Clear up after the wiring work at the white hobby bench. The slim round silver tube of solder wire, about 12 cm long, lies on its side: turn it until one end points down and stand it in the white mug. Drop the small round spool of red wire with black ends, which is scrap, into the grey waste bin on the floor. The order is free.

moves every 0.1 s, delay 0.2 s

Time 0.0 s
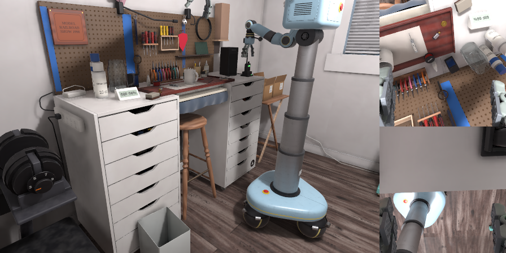C521 R612537728500600500569500572104e666505676 L505470583452587512424466445104e554418500

hold
R504501496502500502500 L499499503503500500500
R510503490506500506500 L495499509508499500500
R520503479510500510500 L493499514511499501500
R530501469512500512500 L492498516512498501500
R539499461512500513500 L492497517512498501500e501483502
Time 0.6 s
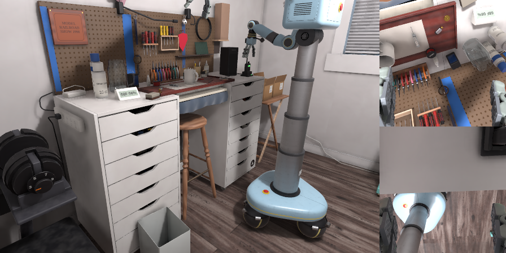C521 R616537724493599507569500572104e673511669 L503470586452586519424471441104e553426499

R543498458511499512500 L491497519512498500500
R543499458509500510500 L488496524512496499500
R540500459507500508500 L483496531513494498500
R534500465505500506500 L480496537512493497500
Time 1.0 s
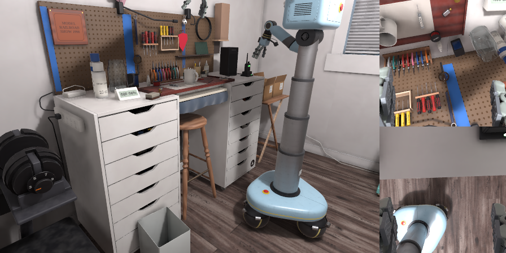C521 R632537707476594523569500572104e696520646 L499469593451582531427482434104e554411502

R526500475503500504500 L479495542510491495500
R517500484 L480495541508491494500
R508500493500500501500 L483496535505492495500
R502500498500500500500 L489497523503494496500
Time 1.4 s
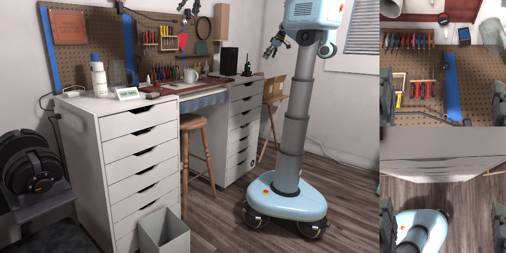C521 R644536696470591529569500572104e711519630 L490468609452580536435496424104e554381531

L495498511
hold
hold
hold
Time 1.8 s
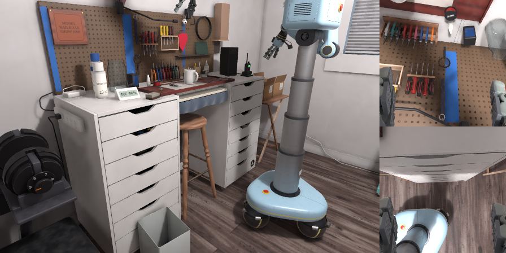C521 R644536696470591529569500572104e712519629 L487467616453581536439500421104e555377543

hold
L502498486499502500500
L503497470498503501500
L503496457497505503500
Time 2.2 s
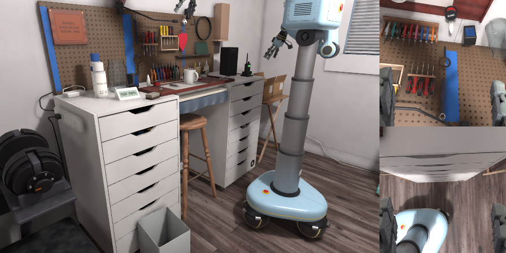C521 R644536696470591528569501572104e712519629 L488467614454581536438500421104e554378540

L501496453497506505500
L498496462498506506500
L494497474499505507500
L490498484500503507500
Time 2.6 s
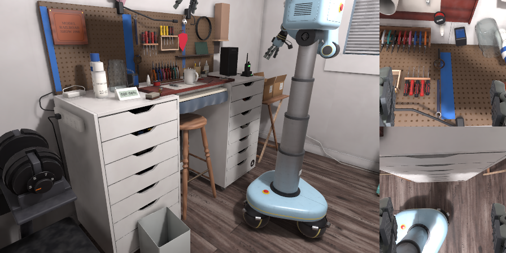C521 R644536695470591528569501572104e712519629 L488465596452579537433493426104e554399509

L488498489500501507500
R500500500 L487499492500500506500e497561490
L485500494501499506500e494556500
L483502497501497505500e493571510
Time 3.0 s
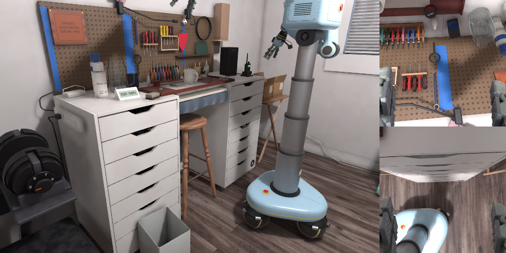C521 R644536696470591528569501572104e712519629 L484464591446574540431488429104e553427499

L483504502501496503500e491578523
L483508511501496500500
L483513518500495498500
L488518531499496493500
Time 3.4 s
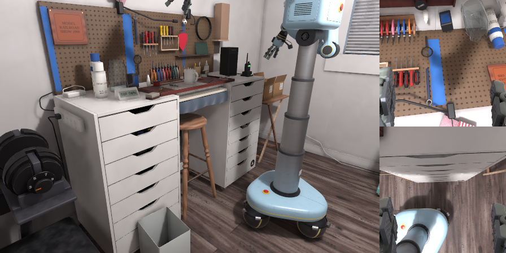C521 R644536695470591529569500572104e712518629 L477466592442571539434487426104e549456508

L495521544497498489500
L505520553496501486500
L514517554495503486500
L517511545496504488500
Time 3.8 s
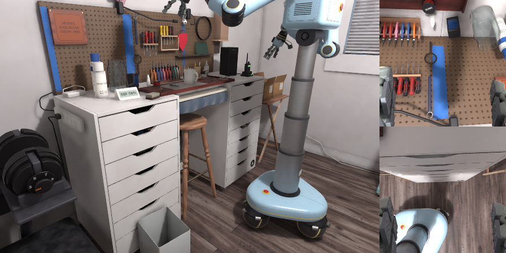C521 R644536696470591529569500572104e712519628 L474474608452580536434494425104e544479543

L516506533497503491500
L510502518498502495500
hold
hold
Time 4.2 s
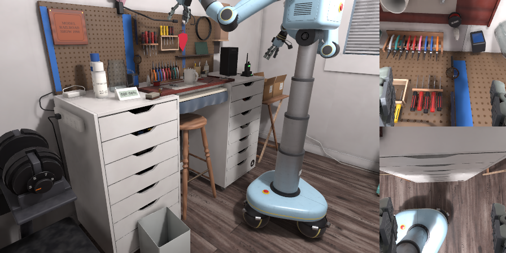C521 R644536696470591529569500572104e712518629 L479477623465587534430500428104e545480564

hold
hold
R501501500 L501501500
R501505500e501505500 L500505500e500505501
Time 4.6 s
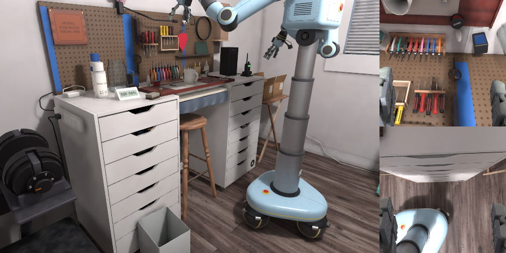C521 R644536695470591529569500572104e712519629 L479477622465587534430500428104e545480564

R500510500e500510500 L500510500e500510501
R500514500e500516501 L500514500e500515501
R500517500e500519501 L500517500e500518501
R500522500e501521500 L500522500e500522500
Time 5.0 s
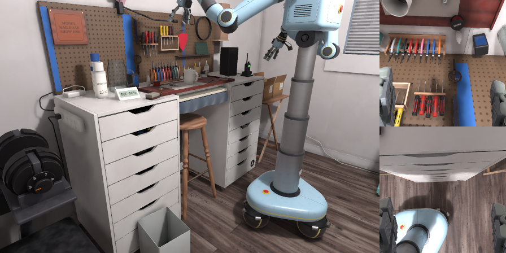C521 R644540696470591529569500572104e712522629 L479481623465587534430500428104e545484564

R500526500e502521498 L501526500e501524499
R500526500e502521498 L501527500e502524498
R501523500e502521499 L500523500e501523499
R501521499e501521499 L500520500e499521500
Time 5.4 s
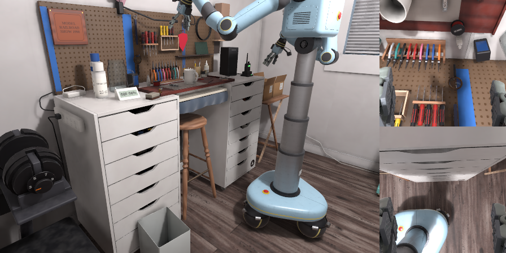C521 R644550696470591528569500572104e713531628 L479492623465587534430500428104e545494564

R501521499e500521499 L500520500e499521500
R500522500e500521500 L500522500e500522500
R500521500e500521501 L500521499e500521500
R500519500e500521501 L501519499e499521500
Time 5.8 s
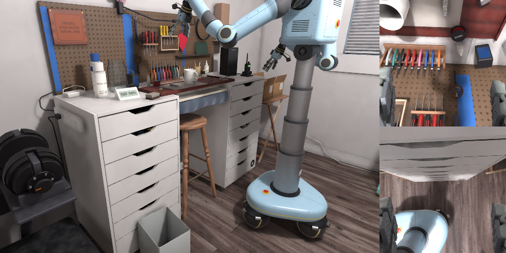C521 R644559695470591529569500572104e713539628 L479501623465587534430500428104e545503564

R500520500e500521500 L501520500e499521500
R500521500e500521500 L500521500e500521501
R500521500e500521500 L500521500e499521501
R500520500e500521500 L500520500e499521501
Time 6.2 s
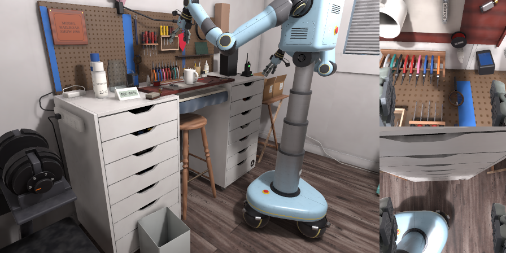C521 R644568696470591528569500572104e713548628 L479509623465587534430500428104e545511564

R501521500e500521500 L501521500e500522500
R501521499e500521500 L500521500e499522500
R501522499e500522500 L500522500e499522500
R500522500e500522500 L500522500e499522500
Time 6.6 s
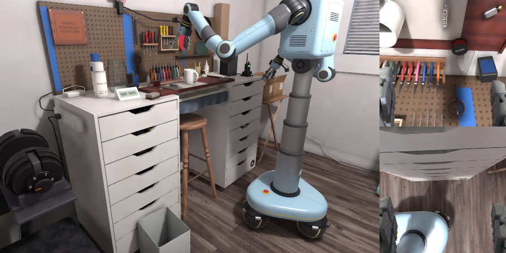C521 R644577696470591529569500572104e713557628 L479518623465587534430500428104e545520564

R500521500e500522501 L501521499e499522500
R500521500e500522500 L501521499e499522500
R500522500e500522500 L500521500e499522500
R500522500e500521500 L500522500e499522500
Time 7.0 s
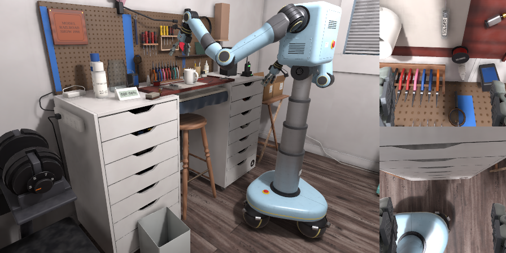C521 R644586695470591528569500572104e713566628 L479527623465587534430500428104e545530564

R500520500e500521500 L500520500e499521500
R500520500e500521500 L500521500e499522500
R500521500e500521500 L500521500e499522500
R500521500e500521500 L500521500e499522500
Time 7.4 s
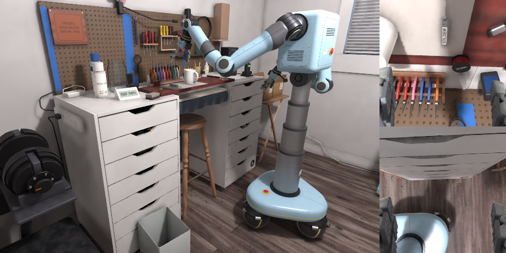C521 R644595695470591528569500572104e713575628 L479536623465587534430500428104e544539563

R500519500e500521500 L501518500e498521500
R501516500e498521501 L501515499e497519501
R501512500e498519502 L500512499e497516502
R500507500e498512501 L500507500e498509502
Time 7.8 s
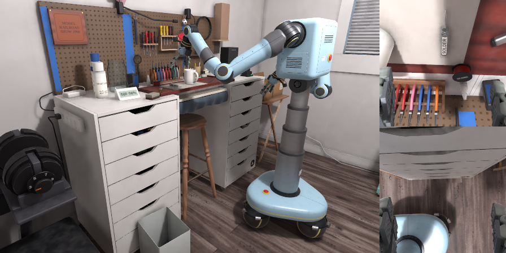C521 R644603696470591529569500572104e713584628 L479544623465587534430500428104e544547563

hold
hold
hold
hold
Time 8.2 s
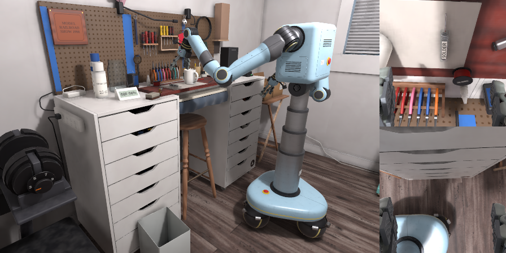C521 R644605696470591529569500572104e712587629 L479545623465587534430500428104e543550564

hold
L499513500498500498482
L498527501497500497460
L497539502496499496460
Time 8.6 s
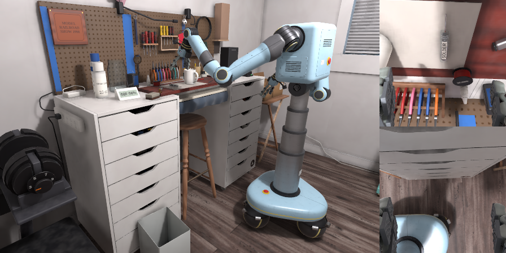C521 R644605696470591529569500572104e712587628 L479547623466588533430500428101e543550564

L497542502495499495460
L498537502495500495469
L498527501497500497500
L500514500
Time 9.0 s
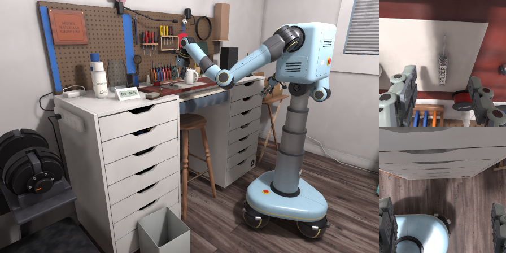C521 R644605696470591529569500572104e712587629 L478564624472592527431500428048e546554567

hold
hold
L500499500
L500501500499500500493
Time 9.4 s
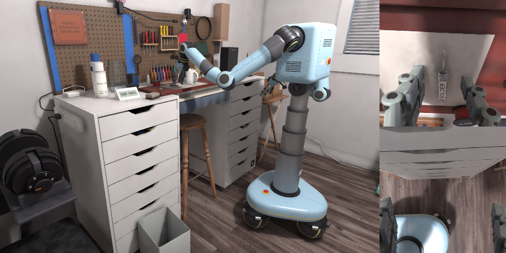C521 R644605696470591529569500572104e712587629 L478567624473593526431500428046e547555567

L500505500
L501509500500500500490
L501511500
L500509500
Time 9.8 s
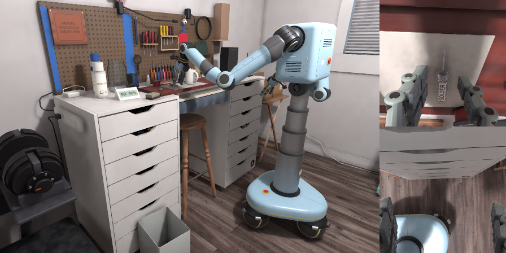C521 R644605696470591528569500572104e712587629 L478570624473593526431500428036e548556567

L500506500
hold
hold
L500503499500500500464
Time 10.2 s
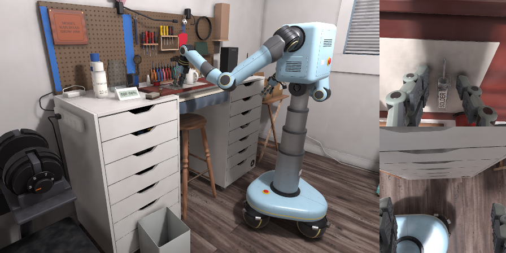C521 R644605696470591529569500572104e712587629 L478571624473593526431500428035e549557566

hold
hold
hold
hold
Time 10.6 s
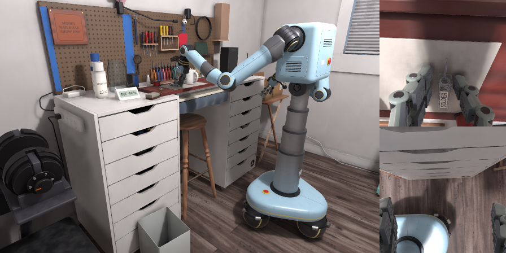C521 R645605696470591528569501572104e712587628 L478571624473593527431501428019e549557566

hold
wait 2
L500489500503493496500
L501473503508485491500
L504455507514479487500
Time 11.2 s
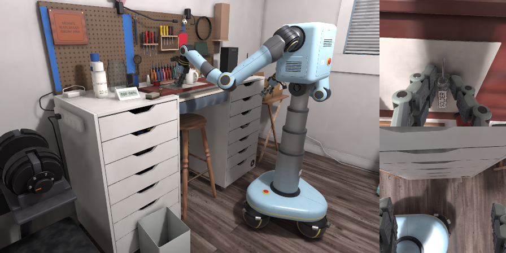C521 R644605696470591528569500572104e712587628 L478571624473593527431501427018e548557566

L507447510516475484500
L508447512517473481500
L508453514517472479500
L509460515516473478500
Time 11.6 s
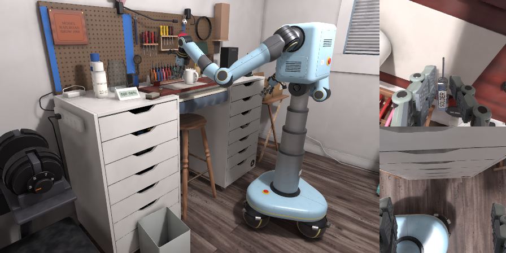C521 R644605696470591529569500572104e712587629 L480553627481591538460528413018e542547568

L510465517515474478500
L512471519514474476500
L513476521513474475500
L513481522512475474500
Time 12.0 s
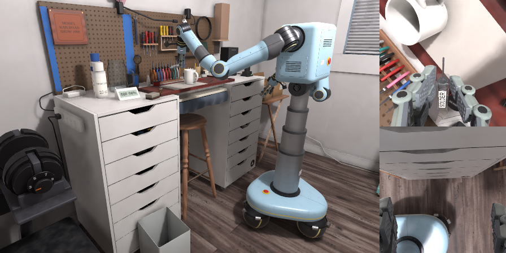C521 R644605696470591529569500572104e712587629 L484536635493584554514555417018e538540570

L514485523512476473500
L514487523512477472500
L515487523511478471500
L515488523510479470500
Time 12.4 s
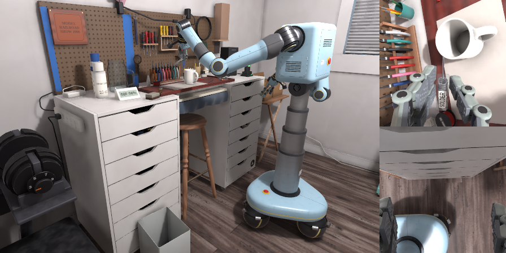C521 R644605696470591529569500572104e712587628 L489530643501576565555554437018e539540573

L515491523509480469500
L514496523508481468500
L513501522507483470500
L511504518505487475500
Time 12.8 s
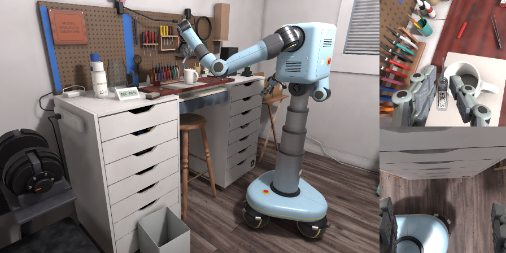C521 R644605696470591529569500572104e712587629 L496525654511562578592525468018e540542575

L509503512504491482500
L505501506502495491500
hold
L500500500500500500500
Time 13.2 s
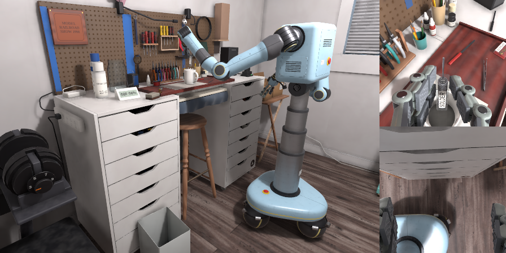C521 R644605696470591528569500572104e712587629 L499527659515553583598501482018e542545575

hold
L500501499
L500510499
L499521500
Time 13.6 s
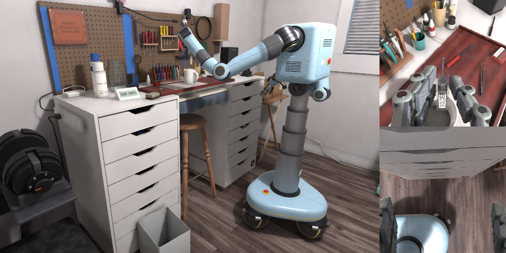C521 R644605696470591529569500572104e712587629 L499527660515553583598500482018e542546575

L499531500
L499535500
L500535499
L500531499
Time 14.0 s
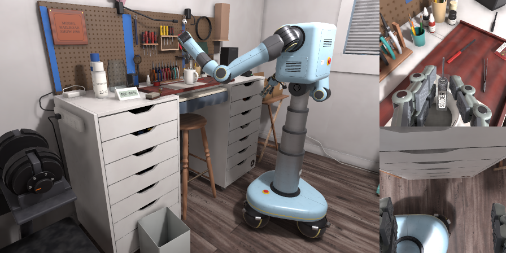C521 R644605696470591528569500572104e712587629 L499538660515553583598500482018e545551573

L500524499500500500500
L500517500500500500510
L500509500500500500507
hold
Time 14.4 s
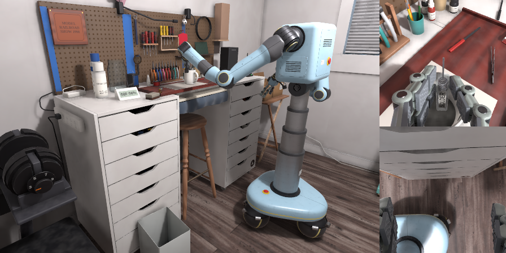C521 R644605696470591528569500572104e712587629 L499548659515553583598500482018e548555570

hold
hold
hold
L499486492500500500503
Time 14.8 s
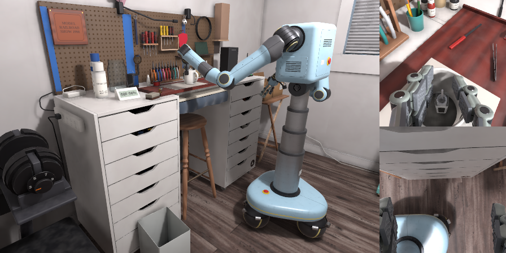C521 R644605696470591529569500572104e712587629 L499550660515553583598500482025e548556570

L496472483499500500513
L488459475498498500500
L479457473496495499517
L464470475491488497500
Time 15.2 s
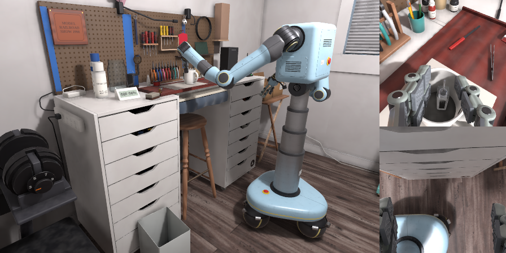C521 R644605696470591528569500572104e712587629 L497543655515554583598500483038e544551567

L450492478486480495522
L443514483483474495500
L442527486484471497515
L444535488486469499500
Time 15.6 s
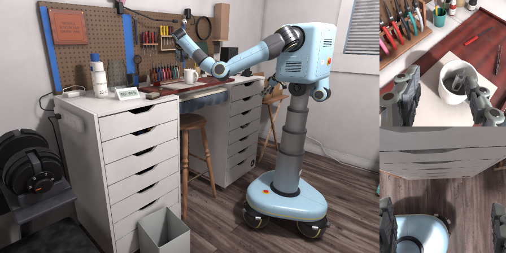C521 R644605696470591529569500572104e712587628 L478535644498567574599493509066e538539569

L445537488489469500508
L448538489492472502500
L453538490494476503500
L465533492496482503500
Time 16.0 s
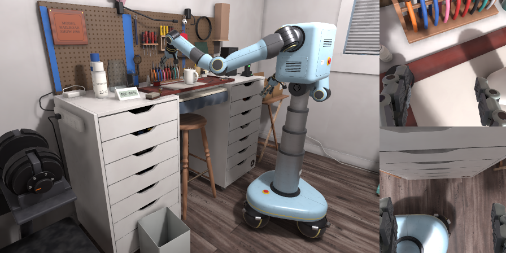C521 R644605696470591529569500572104e712587628 L458547639475577559589494545080e537536575

L476524494497488503500
L488513497
hold
hold
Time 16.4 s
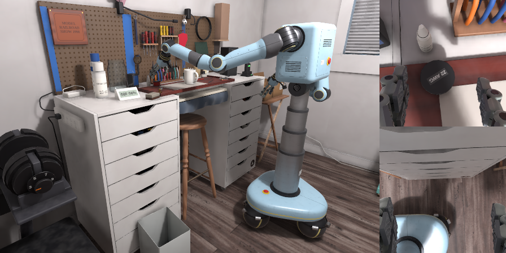C521 R644605696470591529569500572104e712587628 L444559636462579548577499563080e537534578

L501501501500499500500
hold
L500500500
L500501500500500500495
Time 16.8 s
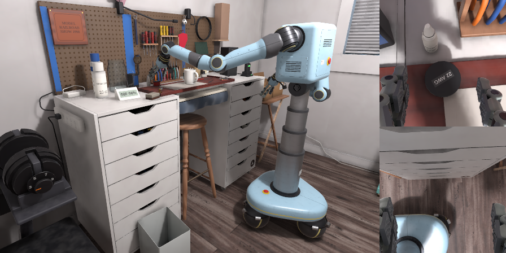C521 R644605696470591529569500572104e712587629 L444560636461579547577500564080e538535579

L498510503
L497519506500500500494
L496523506
L497520505
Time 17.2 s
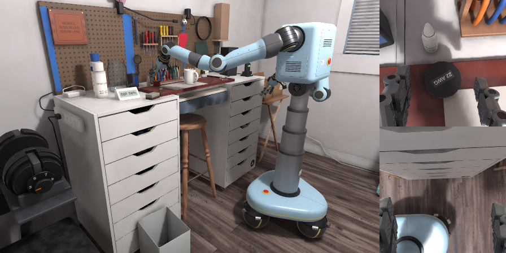C521 R644605696470591529569500572104e712587628 L444563637461579547577500564073e538534580

L499512503
L500504501
hold
L500499500500500501460
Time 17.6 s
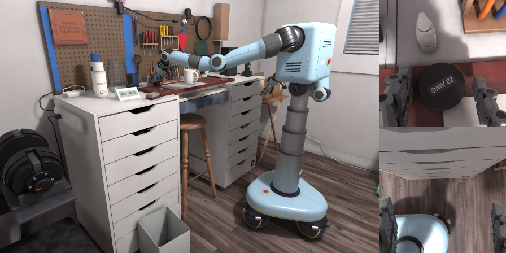C521 R644605696470591529569500572104e712587628 L442570639461579547577500564072e538534581

L500500500500500500460
L500500500500500500460
L500499500500500500460
L501499500500500500490
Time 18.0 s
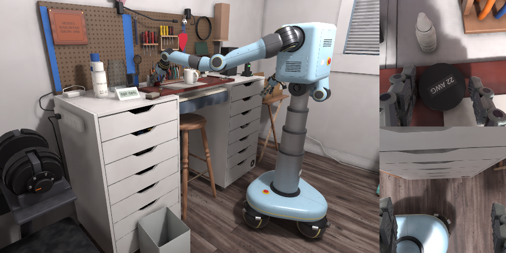C521 R644605696470591528569500572104e712587629 L442570639461579547577500564054e538534581

L501499500500500500490
L500499500500500500490
hold
hold
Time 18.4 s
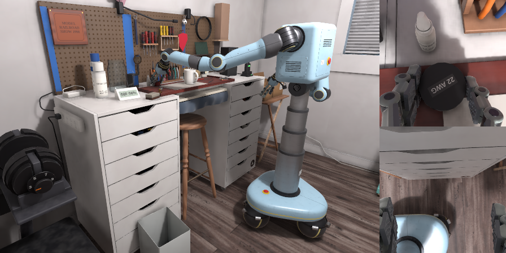C521 R644605696470591529569500572104e712587629 L442570639461579547577500564053e538534581

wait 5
L501498499
hold
hold
hold
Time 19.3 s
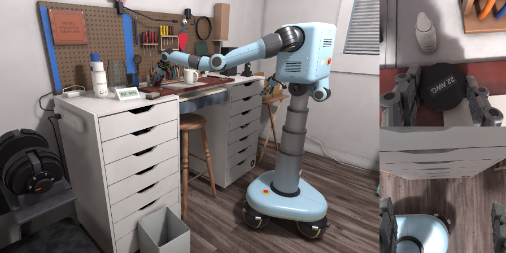C521 R644605696470591528569500572104e712587629 L442569639461579547577500564053e538534581

L501486493501500500500
L501472484502500500500
L503462469
L505462457500500500500
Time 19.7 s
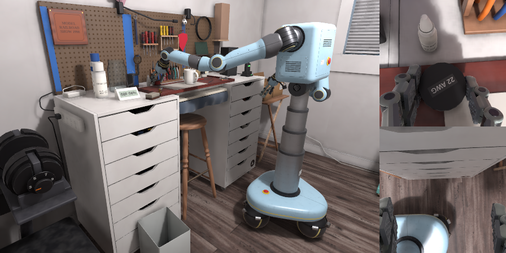C521 R644605696470591528569500572104e712587629 L443564636460578548576499564053e538535578

L507470446498499500500
L509481440496498499500
L511491437493498499500
L511495436492498498500
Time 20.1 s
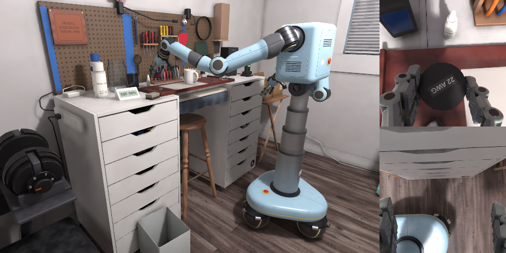C521 R644605696470591528569501572104e712587629 L446552612459580544575502566053e537538562

L511495435491497499500
L511493434490497499500
L510491434489496500500
L508489435489496500500
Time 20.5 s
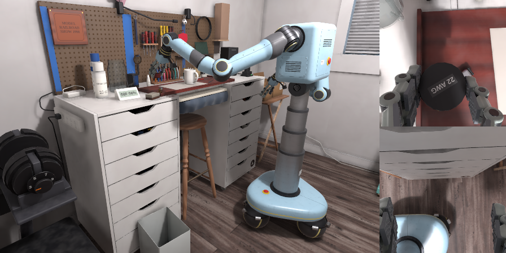C521 R644605696470591528569501572104e712587629 L451549586458585532572510569053e538538540

L507491434488495499500
L507495433487494498500
L506500433486493497500
L505505434487493496500
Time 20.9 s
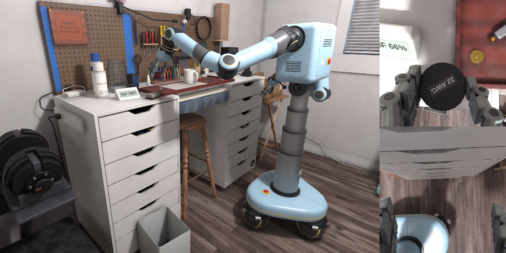C521 R644605696470591528569501572104e712587629 L454547559457589513567521571053e542530521

L505517439488493494500
L506529444489493492500
L506540451492493492500
L505546457494494492500
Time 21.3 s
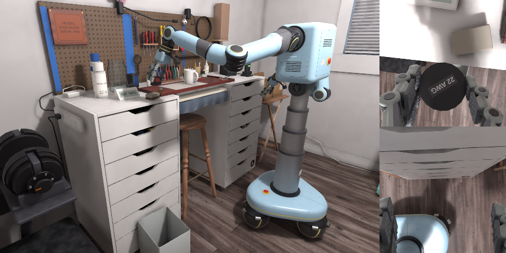C521 R644605695470591528569501572104e712587629 L456556535465594495562527574053e547521509

L505550462497494493500
L505554469499495495500
L504557474502495497500
L504559479504495498500
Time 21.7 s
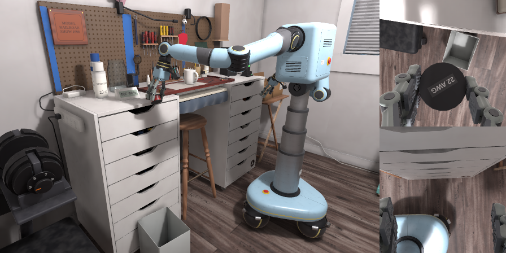C521 R644605695470591528569500572104e712587629 L457575521474596490559524577053e549524506

L504560483505495500500
L503561487506495502500
L503561488507494504500
L502561490507493505500
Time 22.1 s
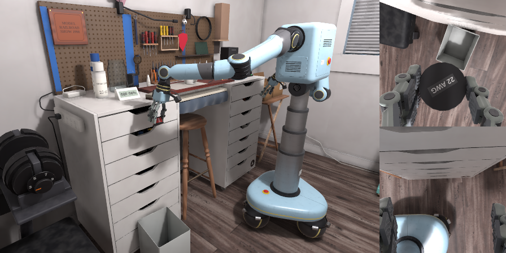C521 R644605695470591528569500572104e712587629 L458600513476597495554518582053e551534509

L502562490506493507500
L502562491505492508500
L503560491503491510500
L503556492501490511500
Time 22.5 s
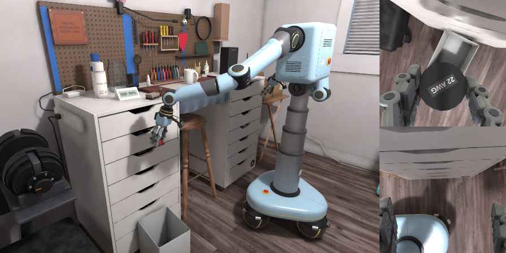C521 R644605695470591528569500572104e712587629 L460629508467594501542514590053e553545516

L504544494499492510500
L504531497498494508500
L503516499
hold
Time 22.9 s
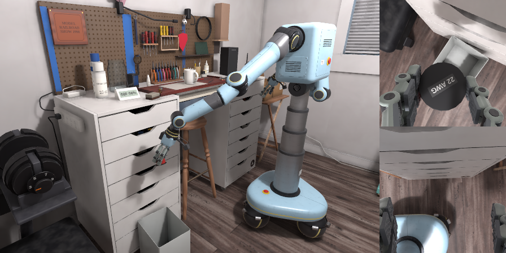C521 R644605696470591529569500572104e712587629 L461644505456590497531518593053e554553525

hold
hold
hold
hold
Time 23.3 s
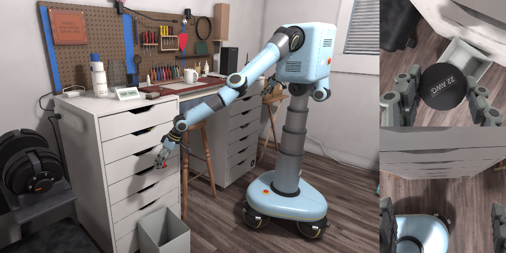C521 R644605696470591529569500572104e712587629 L462646505455589496530519593053e553554526

R500501500 L500500500
R500504500e500504500 L500503500e500504500
R501508500e501508500 L500508500e501510498
R501512500e501513500 L500513500e502515497
R500516500e500516500 L500516499e502518497
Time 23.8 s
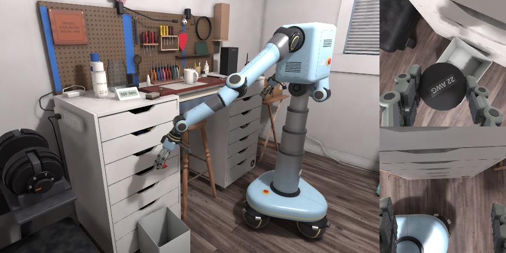C521 R644607695470591528569500572104e712588628 L462648506455589496530519593053e553556526

R500520500e500519500 L500520499e501521498
R500524500e501521499 L500524500e498523502
R500527500e502521498 L500527500e494522509
R500526500e502521498 L500526500e495522507
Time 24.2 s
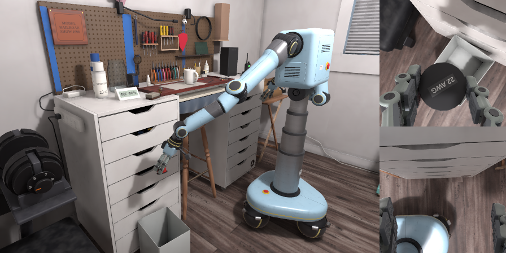C521 R644615695470591528569500572104e713596628 L462656505455589496530519593053e553564526

R501524500e501521499 L500524499499499500500e498523502
R501522500e501521500 L500522499e502524497
R501522500e500521500 L500521500e503524495
R500522500e500521500 L500521500e502523495
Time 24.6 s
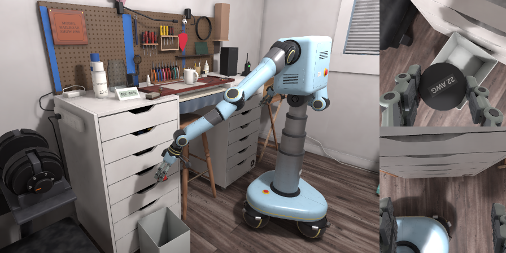C521 R644626695470591528569500572104e713604628 L462667505455589495530520593053e552574527

R500521500e499521500 L500520500e503523494
R500521500e499521500 L501521499e502523495
R501521500e499521500 L501521499e502522495
R500522500e500521500 L500522500e501523498
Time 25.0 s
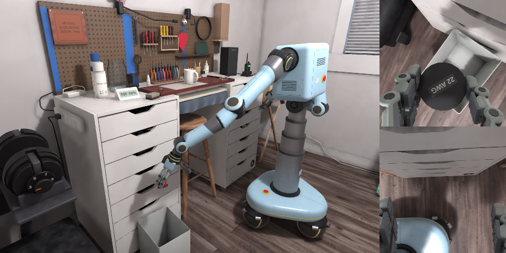C521 R644635695470591528569500572104e713613627 L462676505455589495530520593053e553583525

R500522500e500521500 L500521500e501522496
R501523499499500499500e500520500 L500522500e501522498
R502524499e500520500 L501521500e501521497
R502525498499500499500e500519499 L500520500e501521496
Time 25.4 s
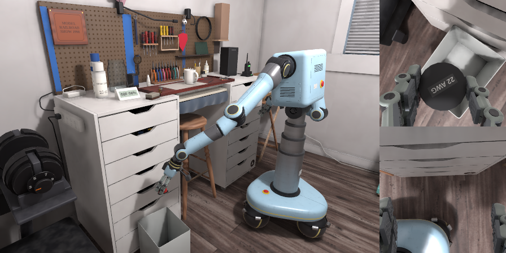C521 R644644695470591528569500572104e713621627 L462685505455589495530520593053e554593524

R502525498499500499500e500520499 L500519499e502521494
R502526498498500498500e500520499 L500521499e501521495
R503528498498500498500e501520500 L501522500e500522498
R503527497498500498500e501519499 L500520501e500520497
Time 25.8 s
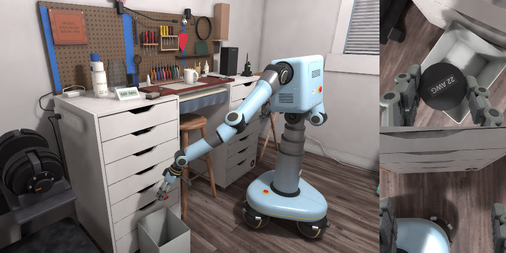C521 R645656694472593526569500572104e714630627 L462695505455589495530520593053e554602523

R503527497498500498500e502518499 L500519500e500520497
R503525498e501518499 L500519500e500519496
R503527498498500498500e501519499 L501521500e500520497
R503526497498500498500e501519499 L501520500e500520497
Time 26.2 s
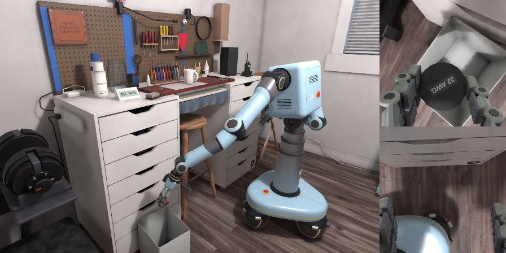C521 R647667693475594524569500572104e714637627 L462704505455589495530520593053e554610522

R503525497498500498500e500518499 L500518500e500518496
R503524497498500498500e501518499 L499517500e500518496
R504526497498500498500e501518499 L500519500e499518497
R504527497498500498500e502518499 L500520500e499519497
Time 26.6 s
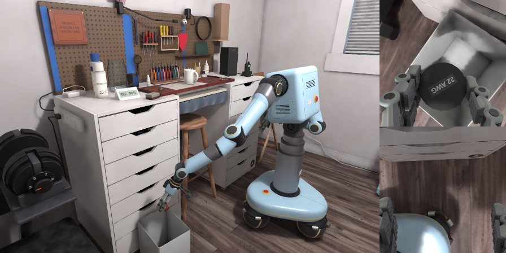C521 R648678692478595521569500572104e714645626 L462712505455589495530520593053e554618520

R504526496498500498500e501518499 L500519500e500518496
R503522497498500498500e500518499 L500516501e500516493
R502517498e499517500 L499512501e500512492
R502512498499500499500e500512500 L499507500e500508495
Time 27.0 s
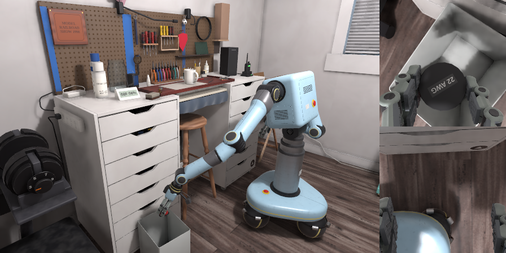C521 R649687691480596519569500572104e715652626 L462719505455589495530520593053e554625519

R501507499e500505500 L499503501501500500500e499504498
hold
hold
hold
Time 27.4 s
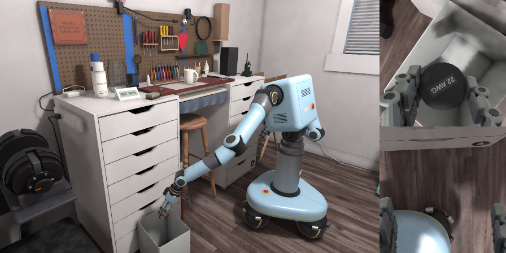C521 R649690691481596518569500572104e714655626 L461721506455589496530519594053e554627517

hold
L501500500500500500531
hold
hold
hold
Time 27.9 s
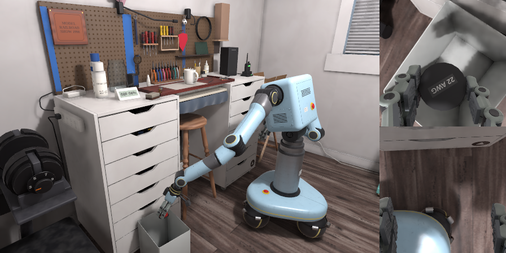C521 R649690691481597518569500572104e714655626 L461721506455589496530519594067e554627517

L500500500500500500507
L500497499499502500500
L500492499497505500505
L500485499494509500500
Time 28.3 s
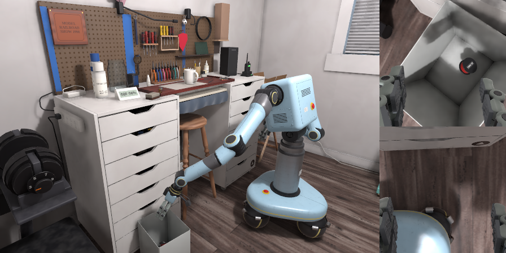C521 R649690691481597518569500572104e714655626 L461721506455589496530519594087e554627517

L500479500493512499506
L501478500492513498500
L501478500492513498500
L500482500494511499500
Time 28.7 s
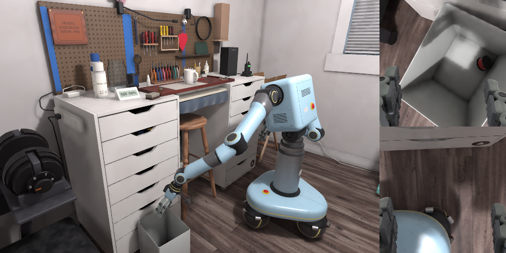C521 R649690691481597518569500572104e714655626 L461714505455589495542527587098e555620510

L500486500496508499500
L500492500497505499500
L500497500499502500503
L500500500500501500500
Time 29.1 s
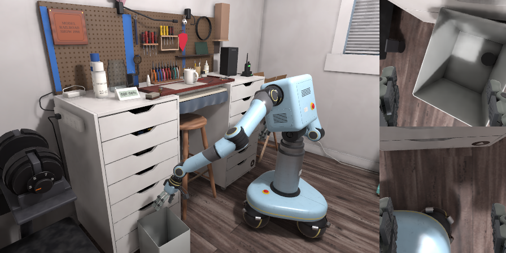C521 R649691691481597518569500572104e714655626 L461707505455589493554533577098e554612507

L501500500
hold
L500499500
hold
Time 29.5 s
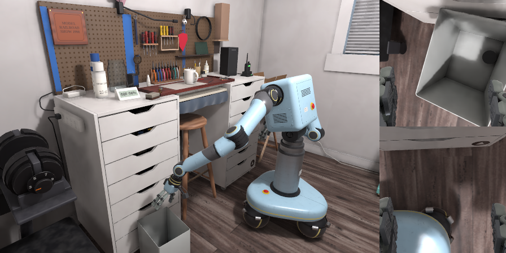C521 R649691691481597518569500572104e714655626 L462707505456589493555533576101e554612507

hold
hold
hold
hold
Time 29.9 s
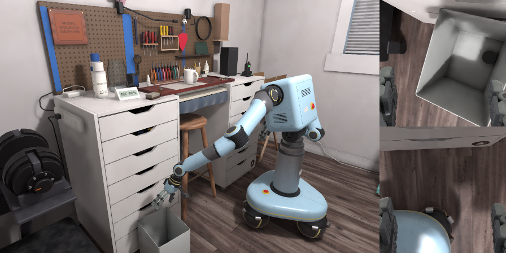C521 R649691691481597518569500572104e714655626 L461707505456589493555533576101e554612507

hold
hold
hold
hold
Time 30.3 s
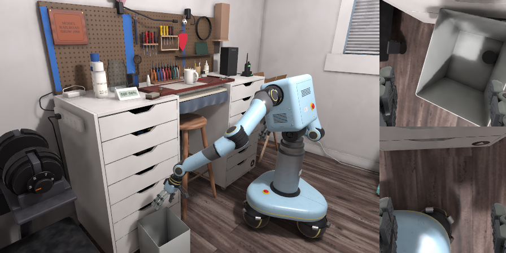C521 R649691691481597518569500572104e714655626 L461707505456589493555533576101e554612507

hold
hold
hold
hold
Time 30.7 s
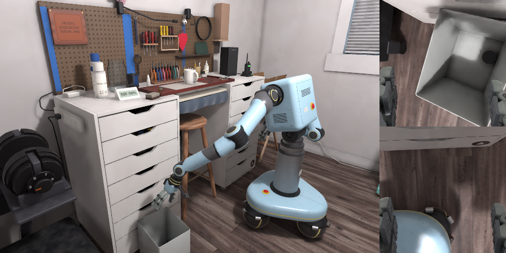C521 R649691691481597518569500572104e714655626 L461707505456589493555533576101e554612507

done
